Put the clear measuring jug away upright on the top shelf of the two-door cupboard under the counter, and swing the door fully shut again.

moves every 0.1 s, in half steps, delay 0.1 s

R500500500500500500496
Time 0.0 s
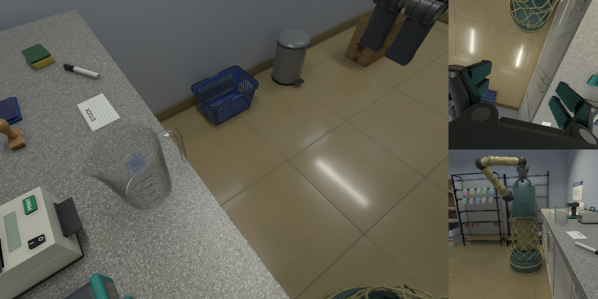C554 R550538315500600500418500443112e662468356

R495510504496504502500
R489528509490508502491
R483548518484514502500
R478564524478520505493
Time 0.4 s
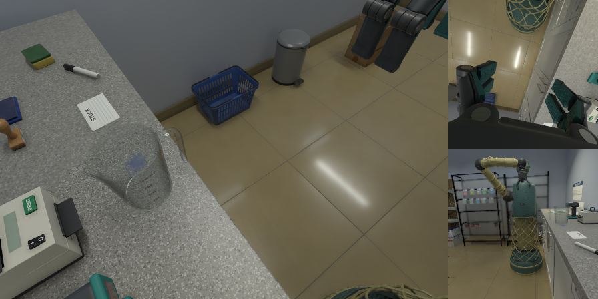C554 R548542317499600495415496447101e662470358

R475570528476524505500
R473572528474526506493
R472574527473526507500
R470576527473524507493e501564540
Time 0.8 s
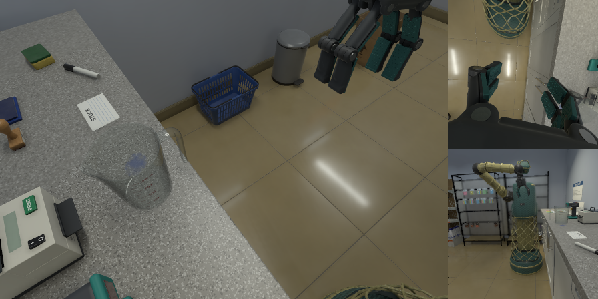C554 R541560323492596475407483468087e661486370

R470576527474524506500
R469576526474526506494
R468576526473526507500
R468576526473526507495
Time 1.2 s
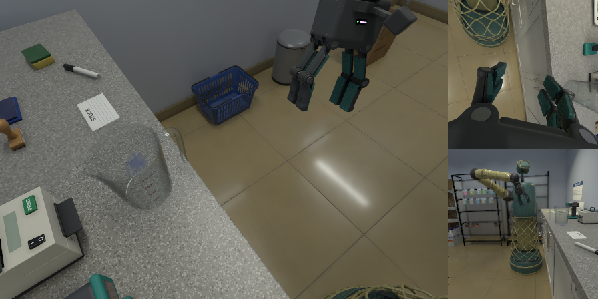C554 R535575329483590460404476487073e660497376

R467576524474526506500
R464576523474526506495e498578527
R462578522473526509500e499580524
R462580522473526509495
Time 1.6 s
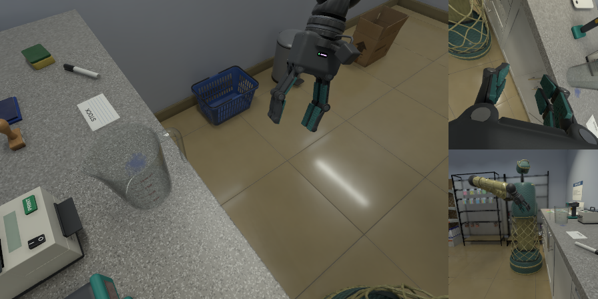C554 R528592334471580447404473511063e660515383

R460578523474526506500
R459578521474526506497
R456580518473526507500
R453582517473526507500
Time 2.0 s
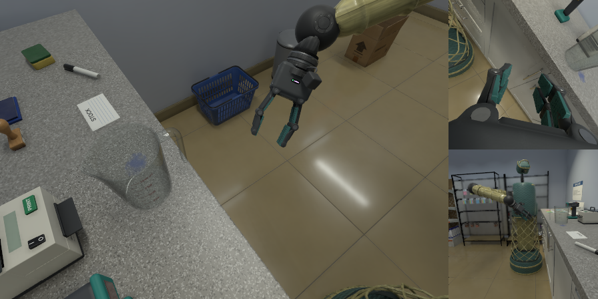C554 R519609339457567439410474534054e658534387

R450582516475526508497e492600506
R450582514475526508495e489604500
R446580511473526507500e485608495
R446582511473528507500
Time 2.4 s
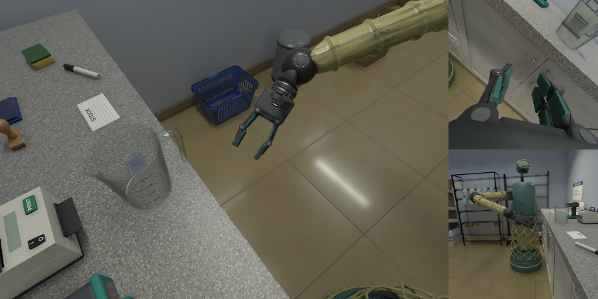C554 R507630343441551437421480558049e654563388

R444580510474528506500
R444578510474526506496
R441574503475526508500
R435568494477524507500e474628459
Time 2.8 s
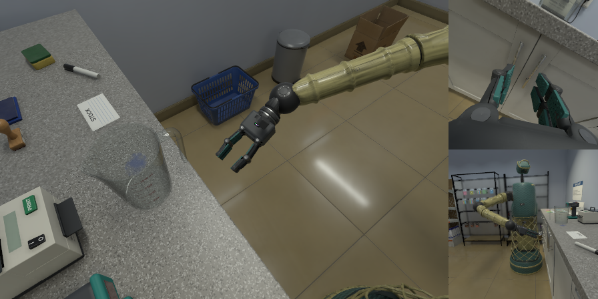C554 R496645344430538440432490573045e651582385

R430552483481520506500e471626449
R427534469484518504500e465614445
R428520462489514505500e462592449
R435508462493510503500e459570454
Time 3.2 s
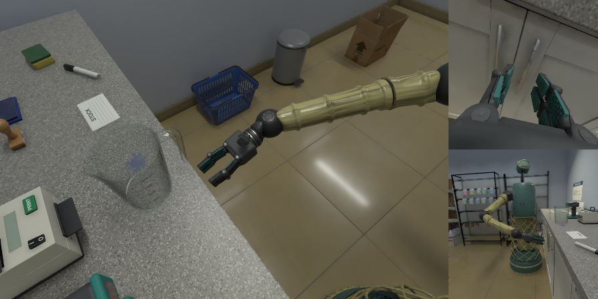C554 R481656340421528445443499582045e644607375

R446502468496506502500e461546464
R459498474e465520478
R473498481e477504490
R487496490
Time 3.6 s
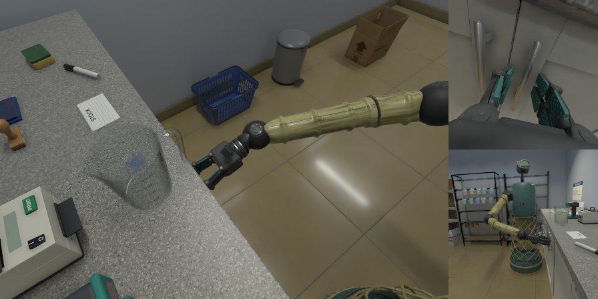C554 R471657333419526447445500584045e636618367

hold
hold
R500500500
R500500500500500500460
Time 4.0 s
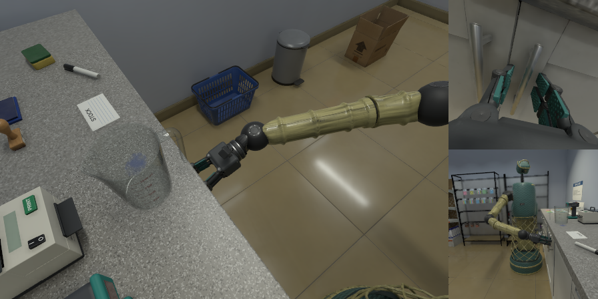C554 R470656333419526447445500584045e634617366

R500500500500500500460
R500500500500500500460
R499500498500500500469
hold
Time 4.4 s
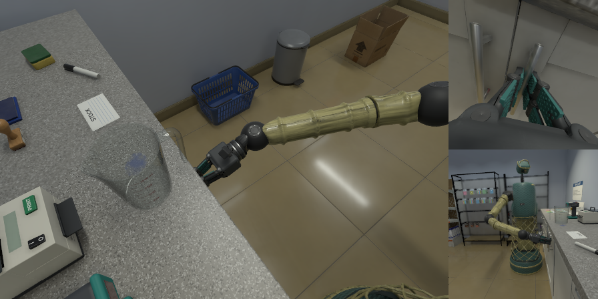C554 R470656333419526447446500584011e634617367

R497500499
R504500505
R516500513
R533500528
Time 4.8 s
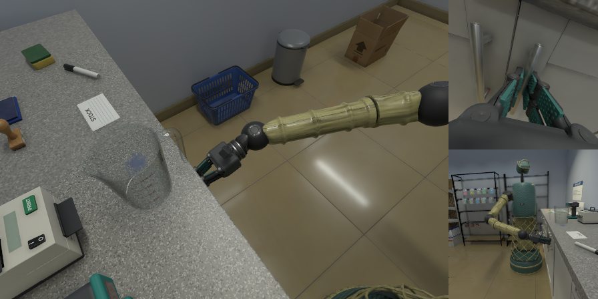C554 R470656333419526447445500584011e634618366

R550500542
R562500557500500500500
R567500568500498500500e561494518
R566500572e559492517
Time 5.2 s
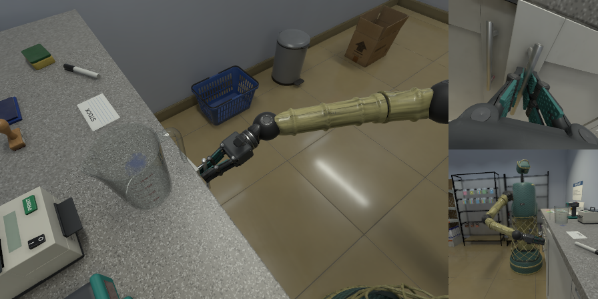C554 R483656346420525446444500583011e647618370

R562500576e555494514
R558500578500500500500e548494511
R555500581
R549500583
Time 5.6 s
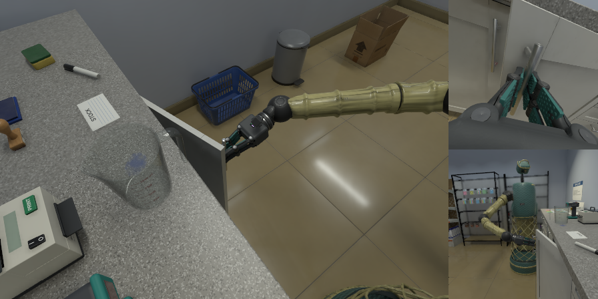C554 R496656364421525444443501582011e657616373

R546500585500500500500
R543500588
R537500591502500499500e506506498
R534500592502500499500
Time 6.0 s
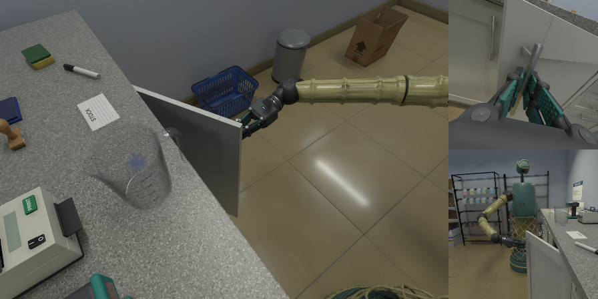C554 R505656381421525443442500581011e660615374

R528502594
R524502596500500500500
R520502596
R513502594502502499500
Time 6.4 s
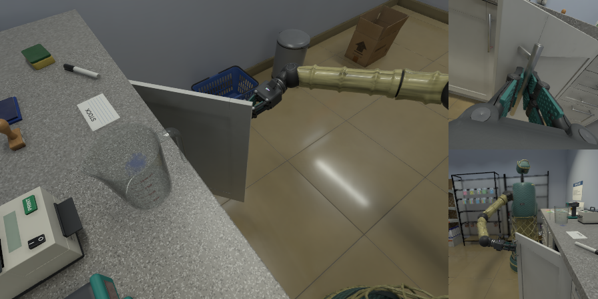C554 R511656402423525442440500580011e656615374

R509502591502502499500
R504502578
R501502560
R500502537
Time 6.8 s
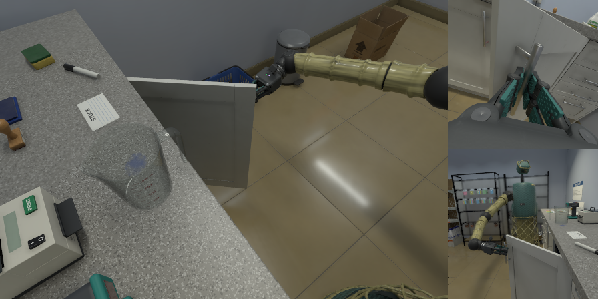C554 R513656420423525441439500580011e642610373

R498502516
hold
hold
R500502500500500500516
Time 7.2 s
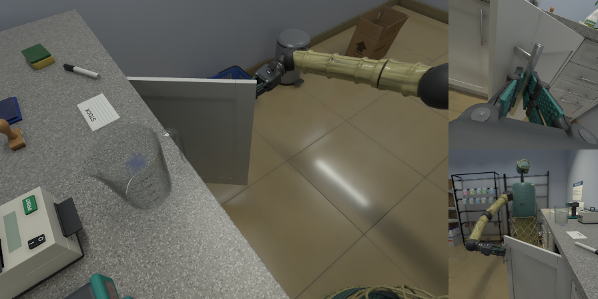C554 R513656423423525442440500580011e636608372

R500500500
hold
R497496499
hold
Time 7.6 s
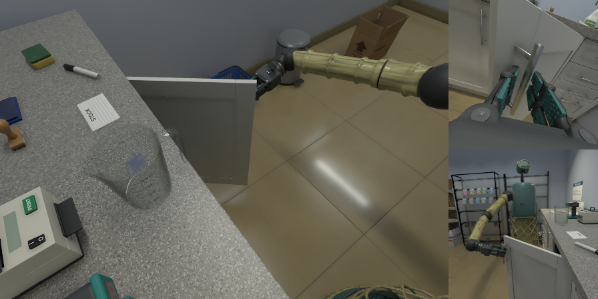C554 R513656423423525442440500580027e636608372

R503496501
R516496513
R535494527
R557486528
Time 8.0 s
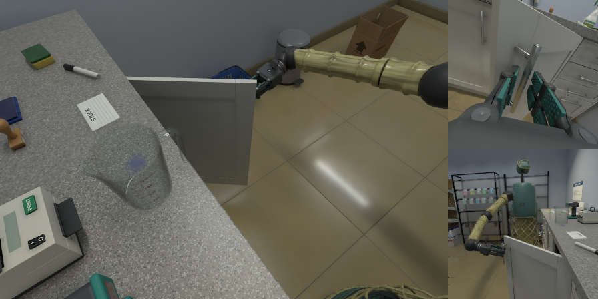C554 R515655425423525442440500580027e637607373

R571480521501502502500
R567476490499504503500
R553474456497504503500
R542468433497504503503
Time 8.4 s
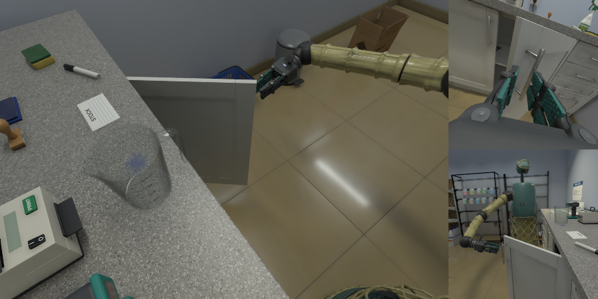C554 R529651426421524443442500581027e654608376

R535464421497504503500
R524462410498502505507
R507462406
R488460408497500503505
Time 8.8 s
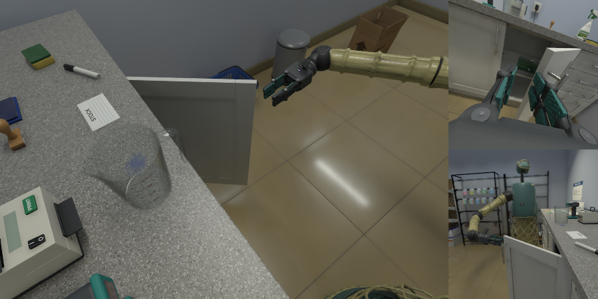C554 R536644408419522446444499583034e680611377

R474460409498498501500
R462462414498496501506
R451462418500494500500
R447466424500494500506
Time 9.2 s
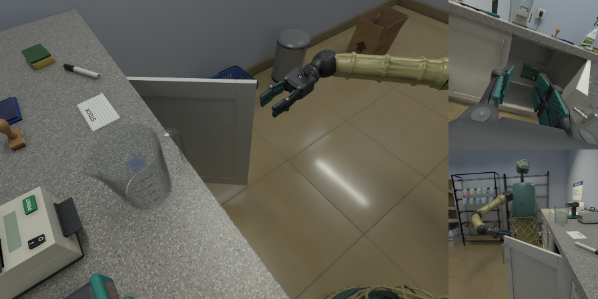C554 R530636389420521444443500582046e687610376

R448466431500496500500
R453472444500496500500
R463478457500496500503
R479488474
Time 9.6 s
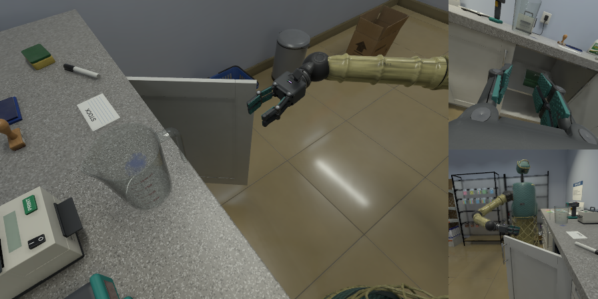C554 R519629375421521442440500580054e681608378

hold
R498498496
hold
hold
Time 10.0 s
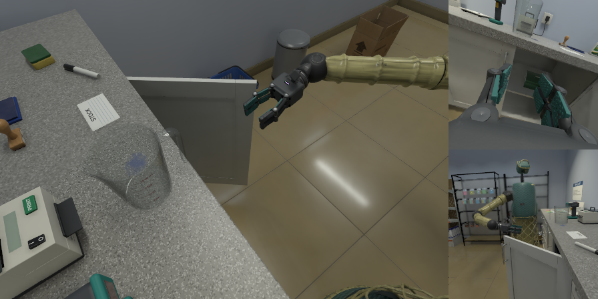C554 R517628373422521441440500580055e679608378

hold
R493484488
R483468475502502499500
R475450460503502497500
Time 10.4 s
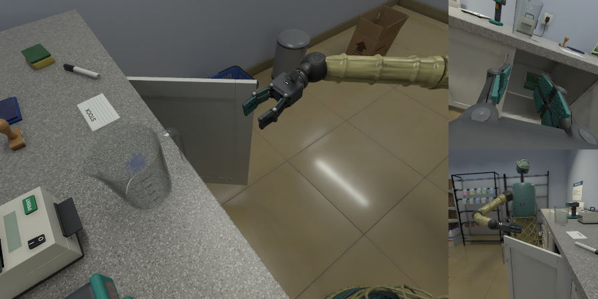C554 R516626371422521442440500580055e678608378

R471440451502502495497
R465434447503504497500
R461436442503504497500
R458438439503504497500
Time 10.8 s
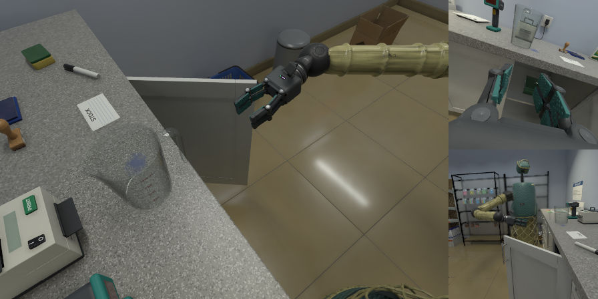C554 R509613361421525444442500582052e675599382

R454442437503504497500
R452446435502502495500
R447452435502502495500
R447462440503504497500
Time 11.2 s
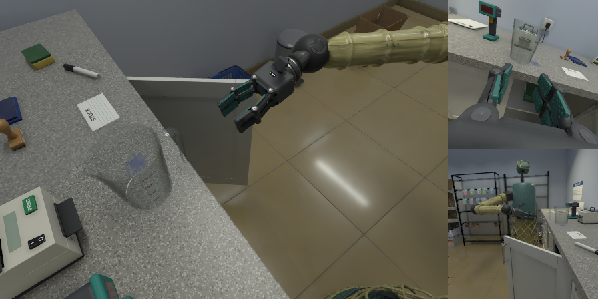C554 R499600347420528446444500583052e666587385

R450470443503504497500
R461478453
R472486468
R485494485
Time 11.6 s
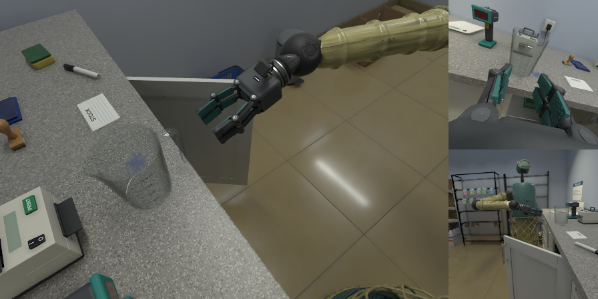C554 R489594334420530448446500584052e653575386

R496498495502500499500
hold
hold
R485506491
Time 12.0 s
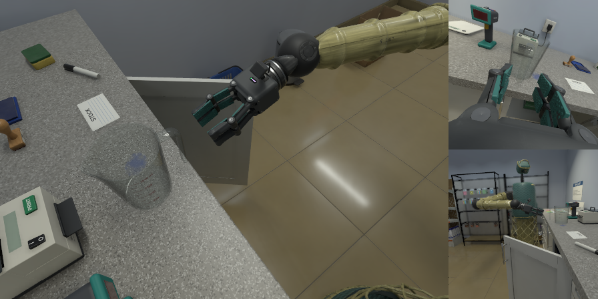C554 R488594334420531449446499584052e652574386

R470512480e465496495
R460514471e456496492
R457512470498500501500e458498491
R461510473e455498490
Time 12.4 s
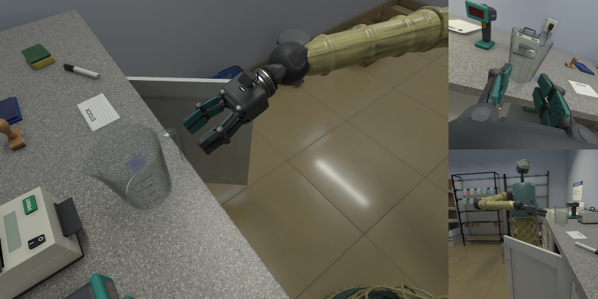C554 R481596329420531448446500584052e646574385

R465508478e459498491
R467506479e467494492
R473504481e471496492
R485502489e481498495
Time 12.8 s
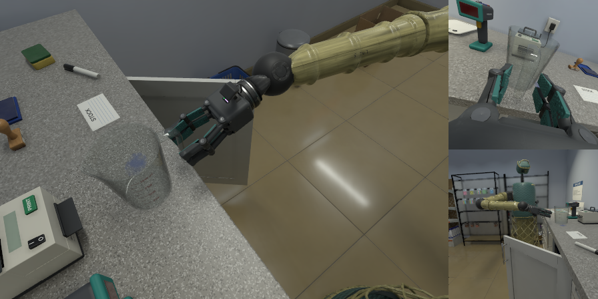C554 R474598324420530448445500584052e637574383

Re493498499
R500500500
R500500500500502500460
R499500498500502500460
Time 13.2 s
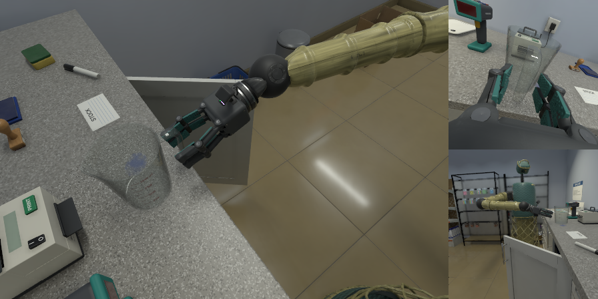C554 R473599323420530448446500584052e635573382

R499498498500500500460
R500498500500500500460
R500500500
hold
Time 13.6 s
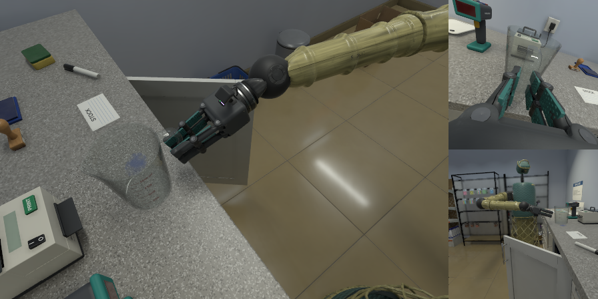C554 R472599323420530449446500584021e635573382

hold
hold
R500484500
R500468500
R499460498
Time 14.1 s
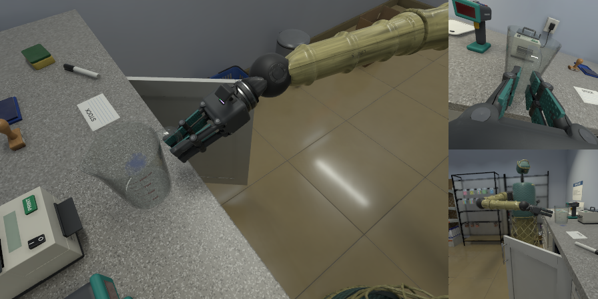C554 R472597324420531449446500584021e635572383

R501464497
R500478500
R500490500
hold
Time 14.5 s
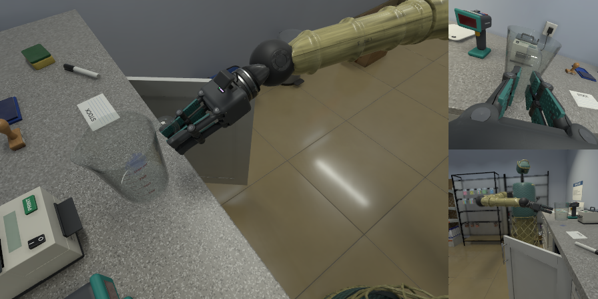C554 R473591324420531449446500584021e635566383

hold
R518500517
R538500534
R558498552
R569498563
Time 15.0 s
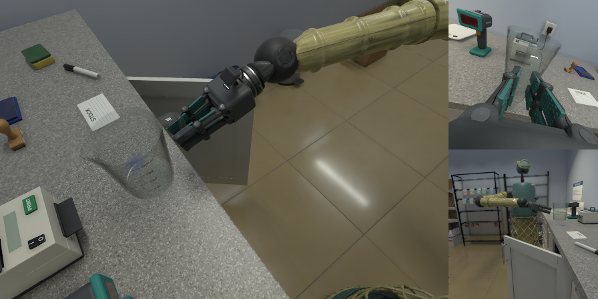C554 R476591327420531449446500584021e640568384

R574498569
R576500570
R579506571
R576512570501498502500e582528501
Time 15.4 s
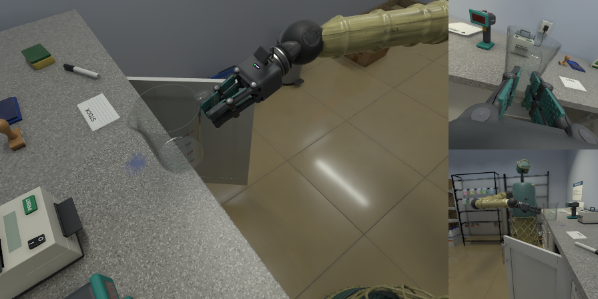C554 R494591344420531449446500584021e662576387

R569530569
R559550564
R542576550498500501500
R523592534
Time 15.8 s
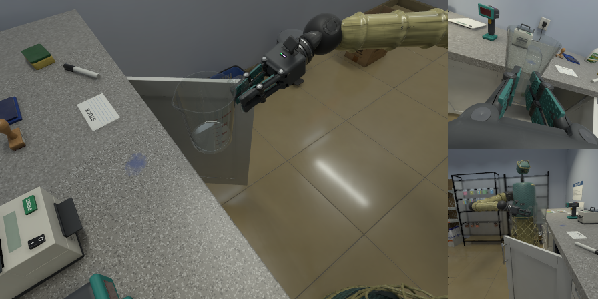C554 R507597357420531449446499584021e674582387

R504602520
R493604509500502500500
R489606505
R486604503
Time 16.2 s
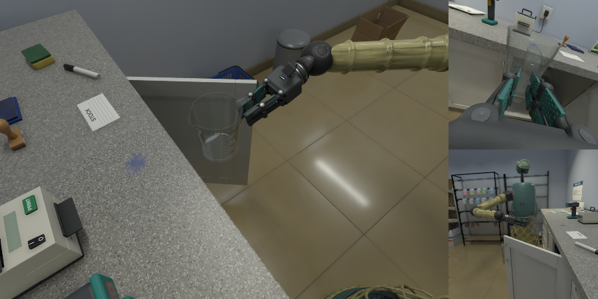C554 R510619362420531448446500584021e676596383

R486604503500502500500
R486604503e484556476
R487604501501504502500e480558473
R486604503e479558470
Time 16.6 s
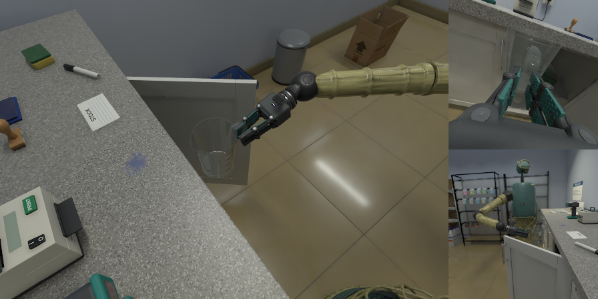C554 R507642363420531449446500584021e671609378

R486604502
R480602499
R474600495
R467594492
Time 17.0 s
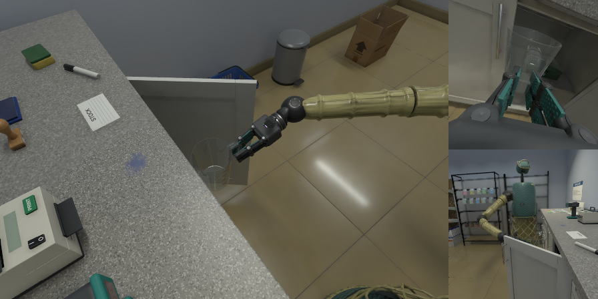C554 R504665364419530450447500585021e666622370

R453584485500500500500
R439572478500498500500
R427548469500498500500
R418526464500496500500
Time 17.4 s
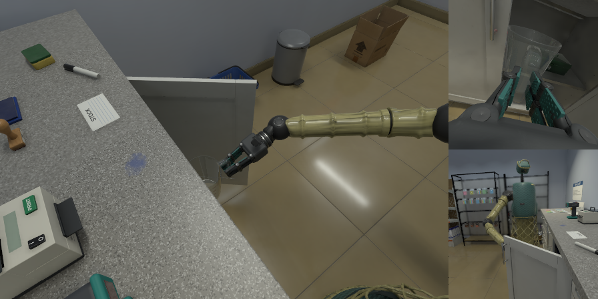C554 R494684361420530449446500584021e651633361

R416510459500494500500
R416504454500494500500
R424502451502494499500e418490475
R432502446500492500500
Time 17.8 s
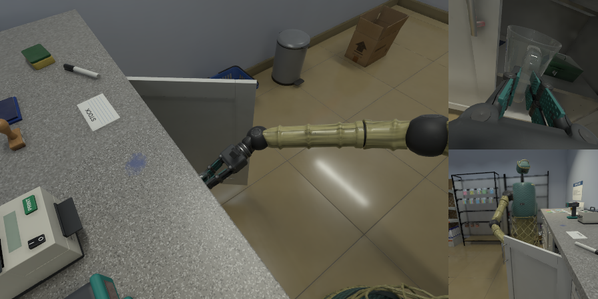C554 R474689350422530445442500581021e627634352

R442502442500490500500
R447502440501490502500
R449500439501490502500
R451502438500490500500
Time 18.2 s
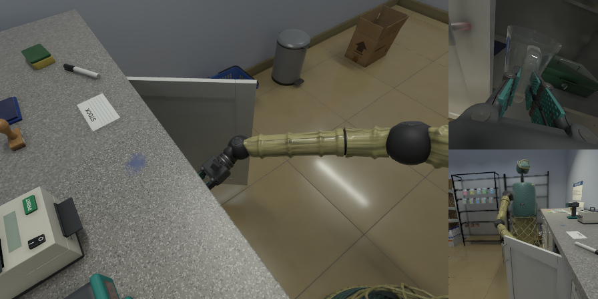C554 R462689339426530440437500577021e615633346

R453502439500488500500
R458506444500490500500
R467512457500494500500
R480516473500496500500
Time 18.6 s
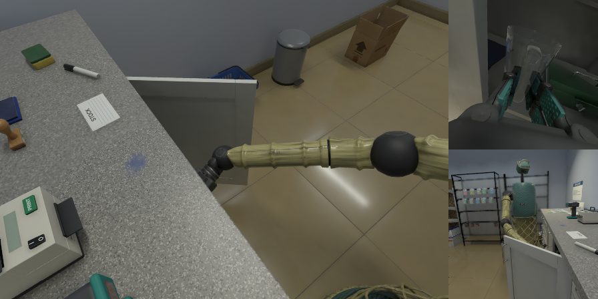C554 R452691326432531434430500572021e601631336

R491510489
R498502496
hold
hold
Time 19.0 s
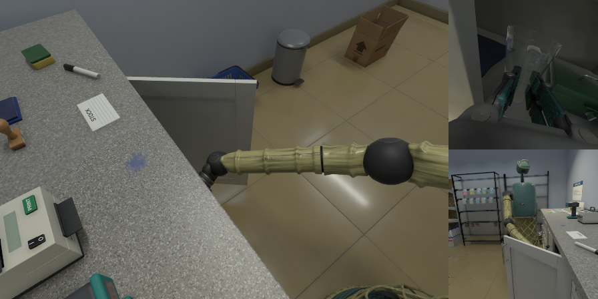C554 R450693322433531433429500570021e596631332

R500500500
R500502500
R500504500
R500506500
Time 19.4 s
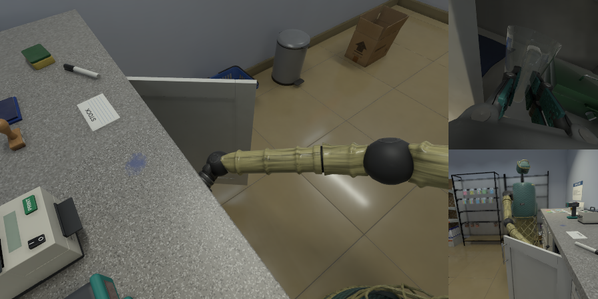C554 R450693323433531433429500570021e596631331

R500506500
R500506500
R500506500
R500506500
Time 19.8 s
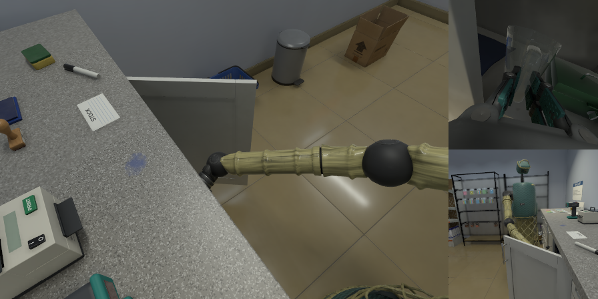C554 R450695323433531432429500570021e595631330

R502504499
R502504499
R500506500
R499506498
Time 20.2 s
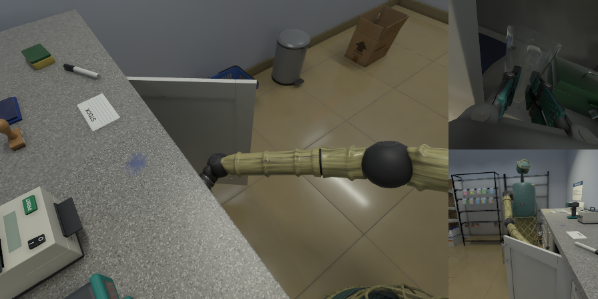C554 R450696323433531433429500571021e594631329

R499506498
R500498500500500500500
hold
hold
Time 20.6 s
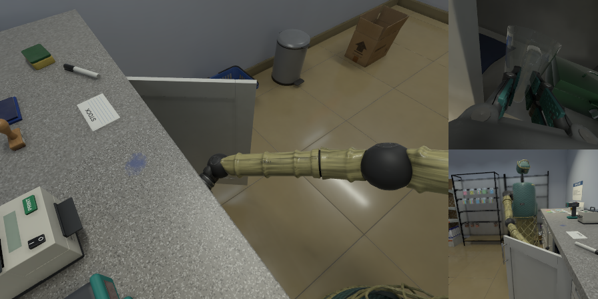C554 R450697323433530432429500571021e594631329

hold
hold
hold
R499498498500500500519
hold
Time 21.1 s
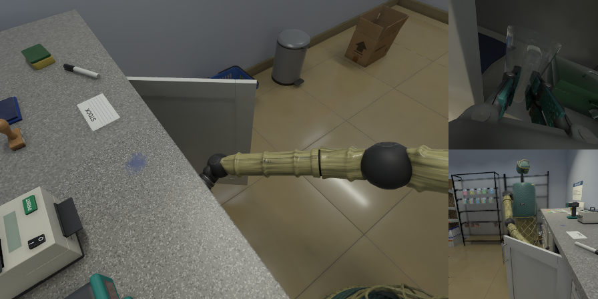C554 R450697323433531432429500570021e594631329

R500498500
hold
R500498500
R503496501
R517496515
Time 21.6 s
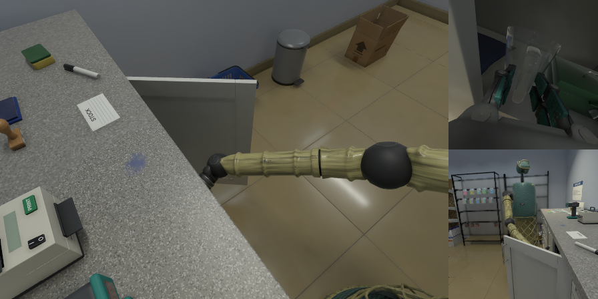C554 R450696323433531432429500570040e594631329

R532498530
R544498545
R553494550
R560490557501502502500
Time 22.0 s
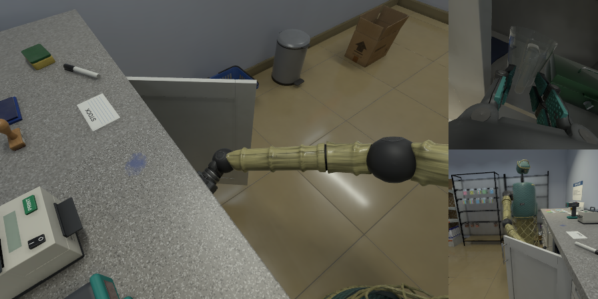C554 R457695330433531433429500571040e604633337

R566486560499506503500
R567480559499508503500
R568476556496508502500
R558478547496508502500
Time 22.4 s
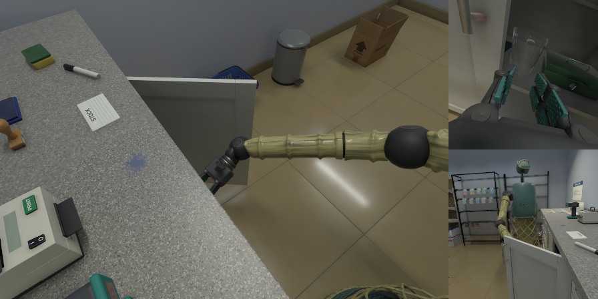C554 R469693341430530436432499573040e618635346

R546486537499506503500
R524492521499504503500
hold
hold
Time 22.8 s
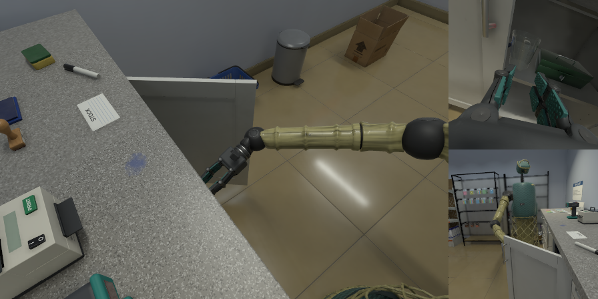C554 R479689350426528439436500577040e631636352

hold
R522490517500500500497e522492517
R545478536500504500495e550488531
R563468554498506501500
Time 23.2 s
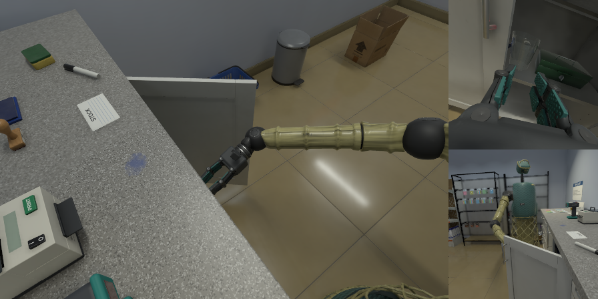C554 R481688351426528439436500577037e633635353

R573464561497506503497
R578464568499506503500
R579462567499506503500
R581462566498506501500
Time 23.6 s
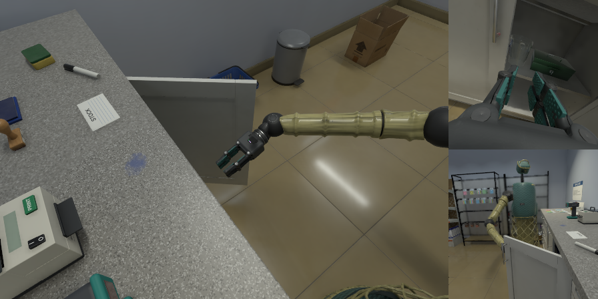C554 R496681364423527443440500580032e650633361

R581464566498504501496
R580464569499504503500
R579466567498504501500e570476519
R581466566498504501500e569472519
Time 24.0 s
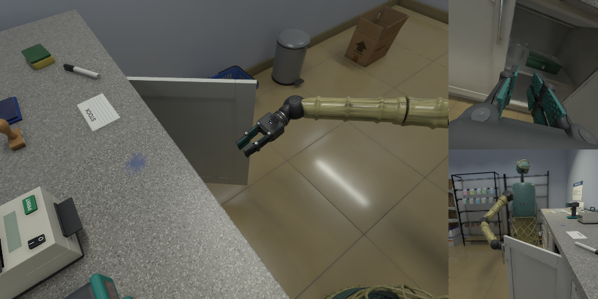C554 R513673379420526446444500583028e668629366

R580468569498504501500
R572468574
R561468581500502500500
R540468592500500500500
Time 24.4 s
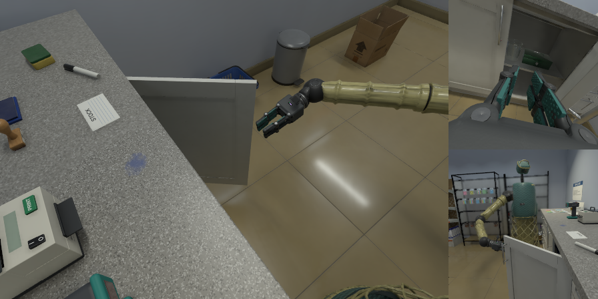C554 R531666395418525448447500585028e681623370

R519472600500496500500
R489478600500492500500
R466482596500492500500
R451484574500492500500
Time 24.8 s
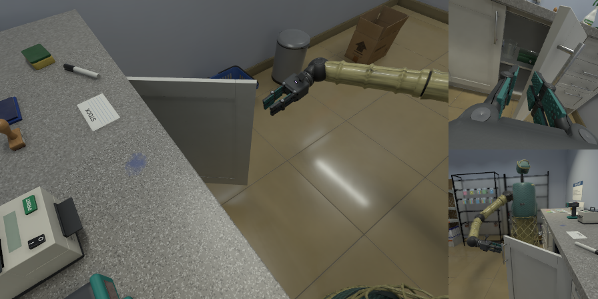C554 R536659416419525446445500583028e673617374

R445488555500494500500
R439490531500494500500
R434494501
R434496477
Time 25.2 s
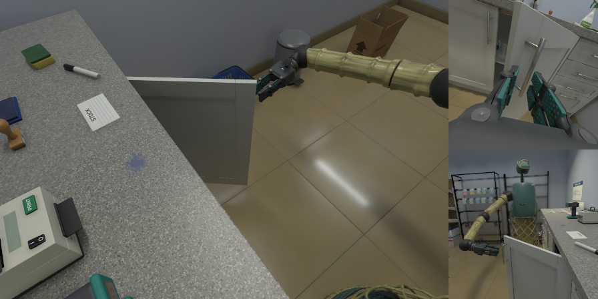C554 R525657429422524442440500580028e643610374

R447498470
R463500474502500499500
R481502486
hold
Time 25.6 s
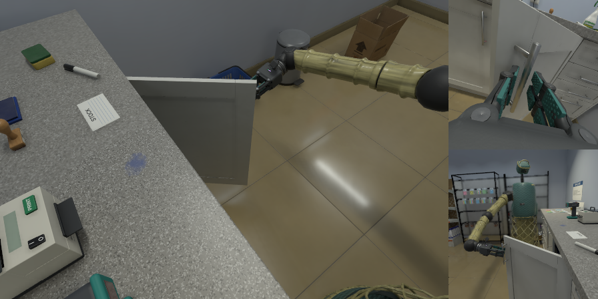C554 R513656424423524441439500580028e635609371

R499498498
R499500498500500500472
hold
hold
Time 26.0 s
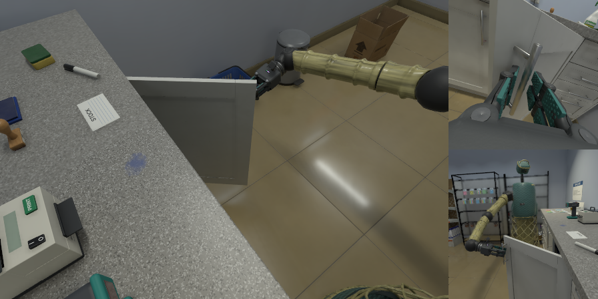C554 R513656423423525441439500580027e635609371

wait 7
R497496499
hold
hold
R496496476
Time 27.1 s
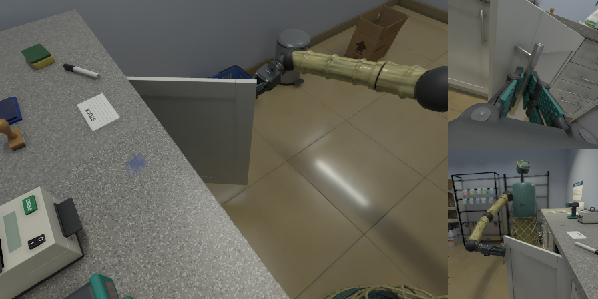C554 R513656424423525441439500580011e635609371

R495496446502502499500
R492496417
R488496403
R483496395500498500500
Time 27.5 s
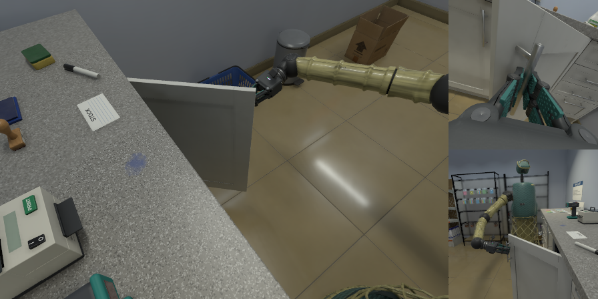C554 R512656411422526443441500581011e648614372

R477496392500500500500
R472496395
R468496396e517512493
R463496399498500501500e507508495
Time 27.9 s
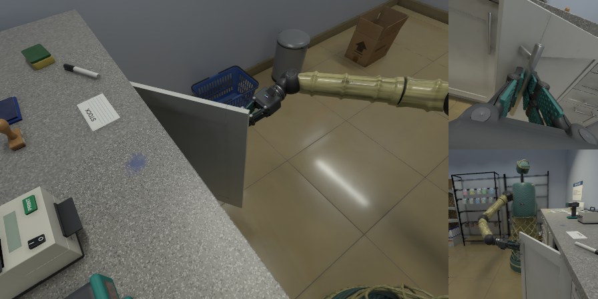C554 R507656388421526444442500581011e659620371

R459496400500500500500
R453496402
R450496404498498501500
R444496406498500501500
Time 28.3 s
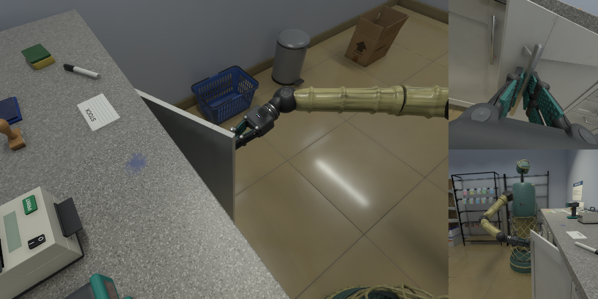C554 R498656366421526445443500582011e659622370

R440496408
R436496414500500500500
R433496417500500500500
R441496429
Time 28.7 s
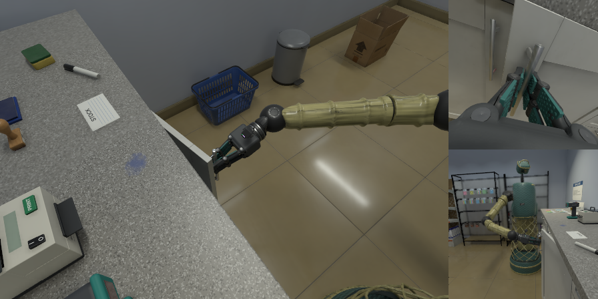C554 R484657347420526446444500583011e650624367

R449496443e451496490
R464496459500498500500
R473496470500500500500
R482496477
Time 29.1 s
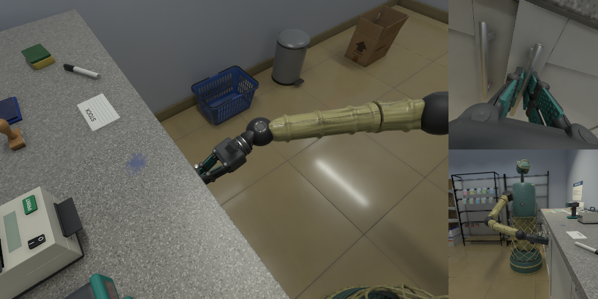C554 R473657336419526447445500584011e640624364

R483496481
R486496482500500500500
R488496486
R494496490
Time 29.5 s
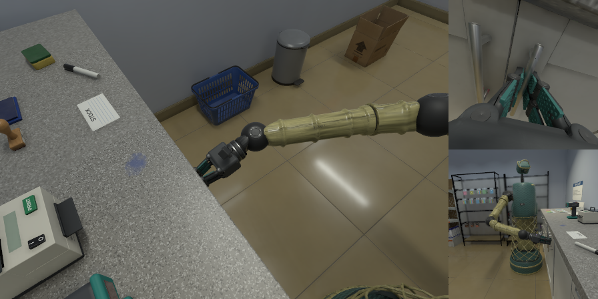C554 R469657332418526448446500584011e636624363

hold
hold
R498494494500498500521
hold
R498492494
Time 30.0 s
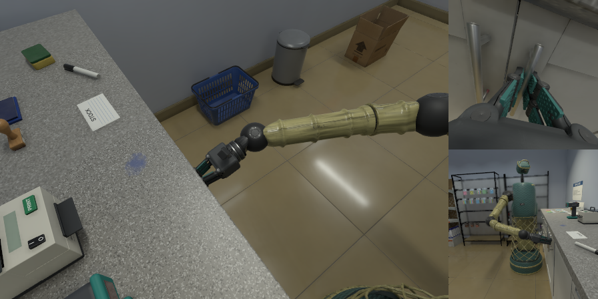C554 R469656332419526448446500584012e635624363

R500498500
hold
R503498503500500500505
R520496511
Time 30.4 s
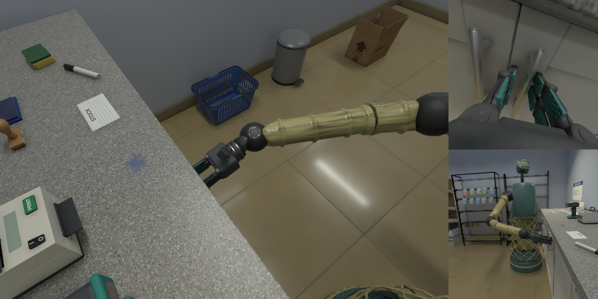C554 R469655331419526448446500584035e635623363

R540494525500500500509
R564494541
R578492548500500500509e576494523
R581492551e580492521
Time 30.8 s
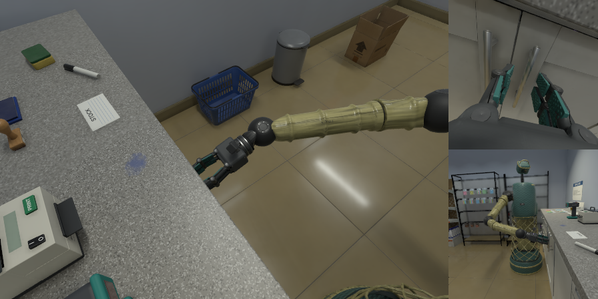C554 R479654338419526448446500584050e648622368

R578492548500498500504e576494516
R563494537e560498510
R544494527e544498506
R521498513e520500502
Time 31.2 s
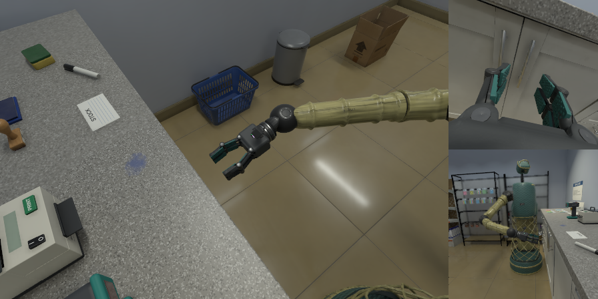C554 R493652347419526448446500584060e659621370

R506500504e507500501
hold
hold
hold
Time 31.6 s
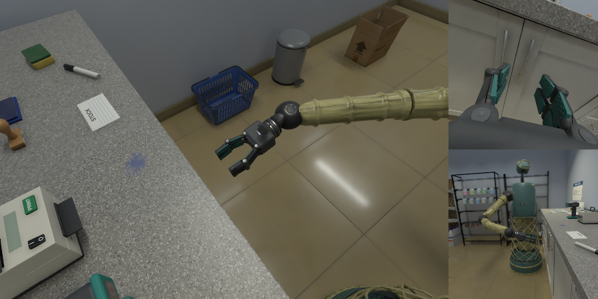C554 R496652349419526448446500584060e662621371

hold
hold
R500500500
hold
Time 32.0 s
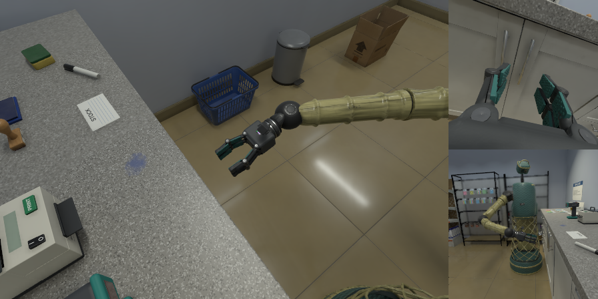C554 R496652349419526448446500584060e662621371

hold
hold
hold
hold
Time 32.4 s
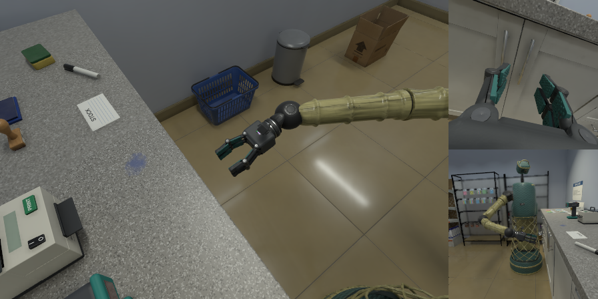C554 R496652349419526447446500584060e662621371

done
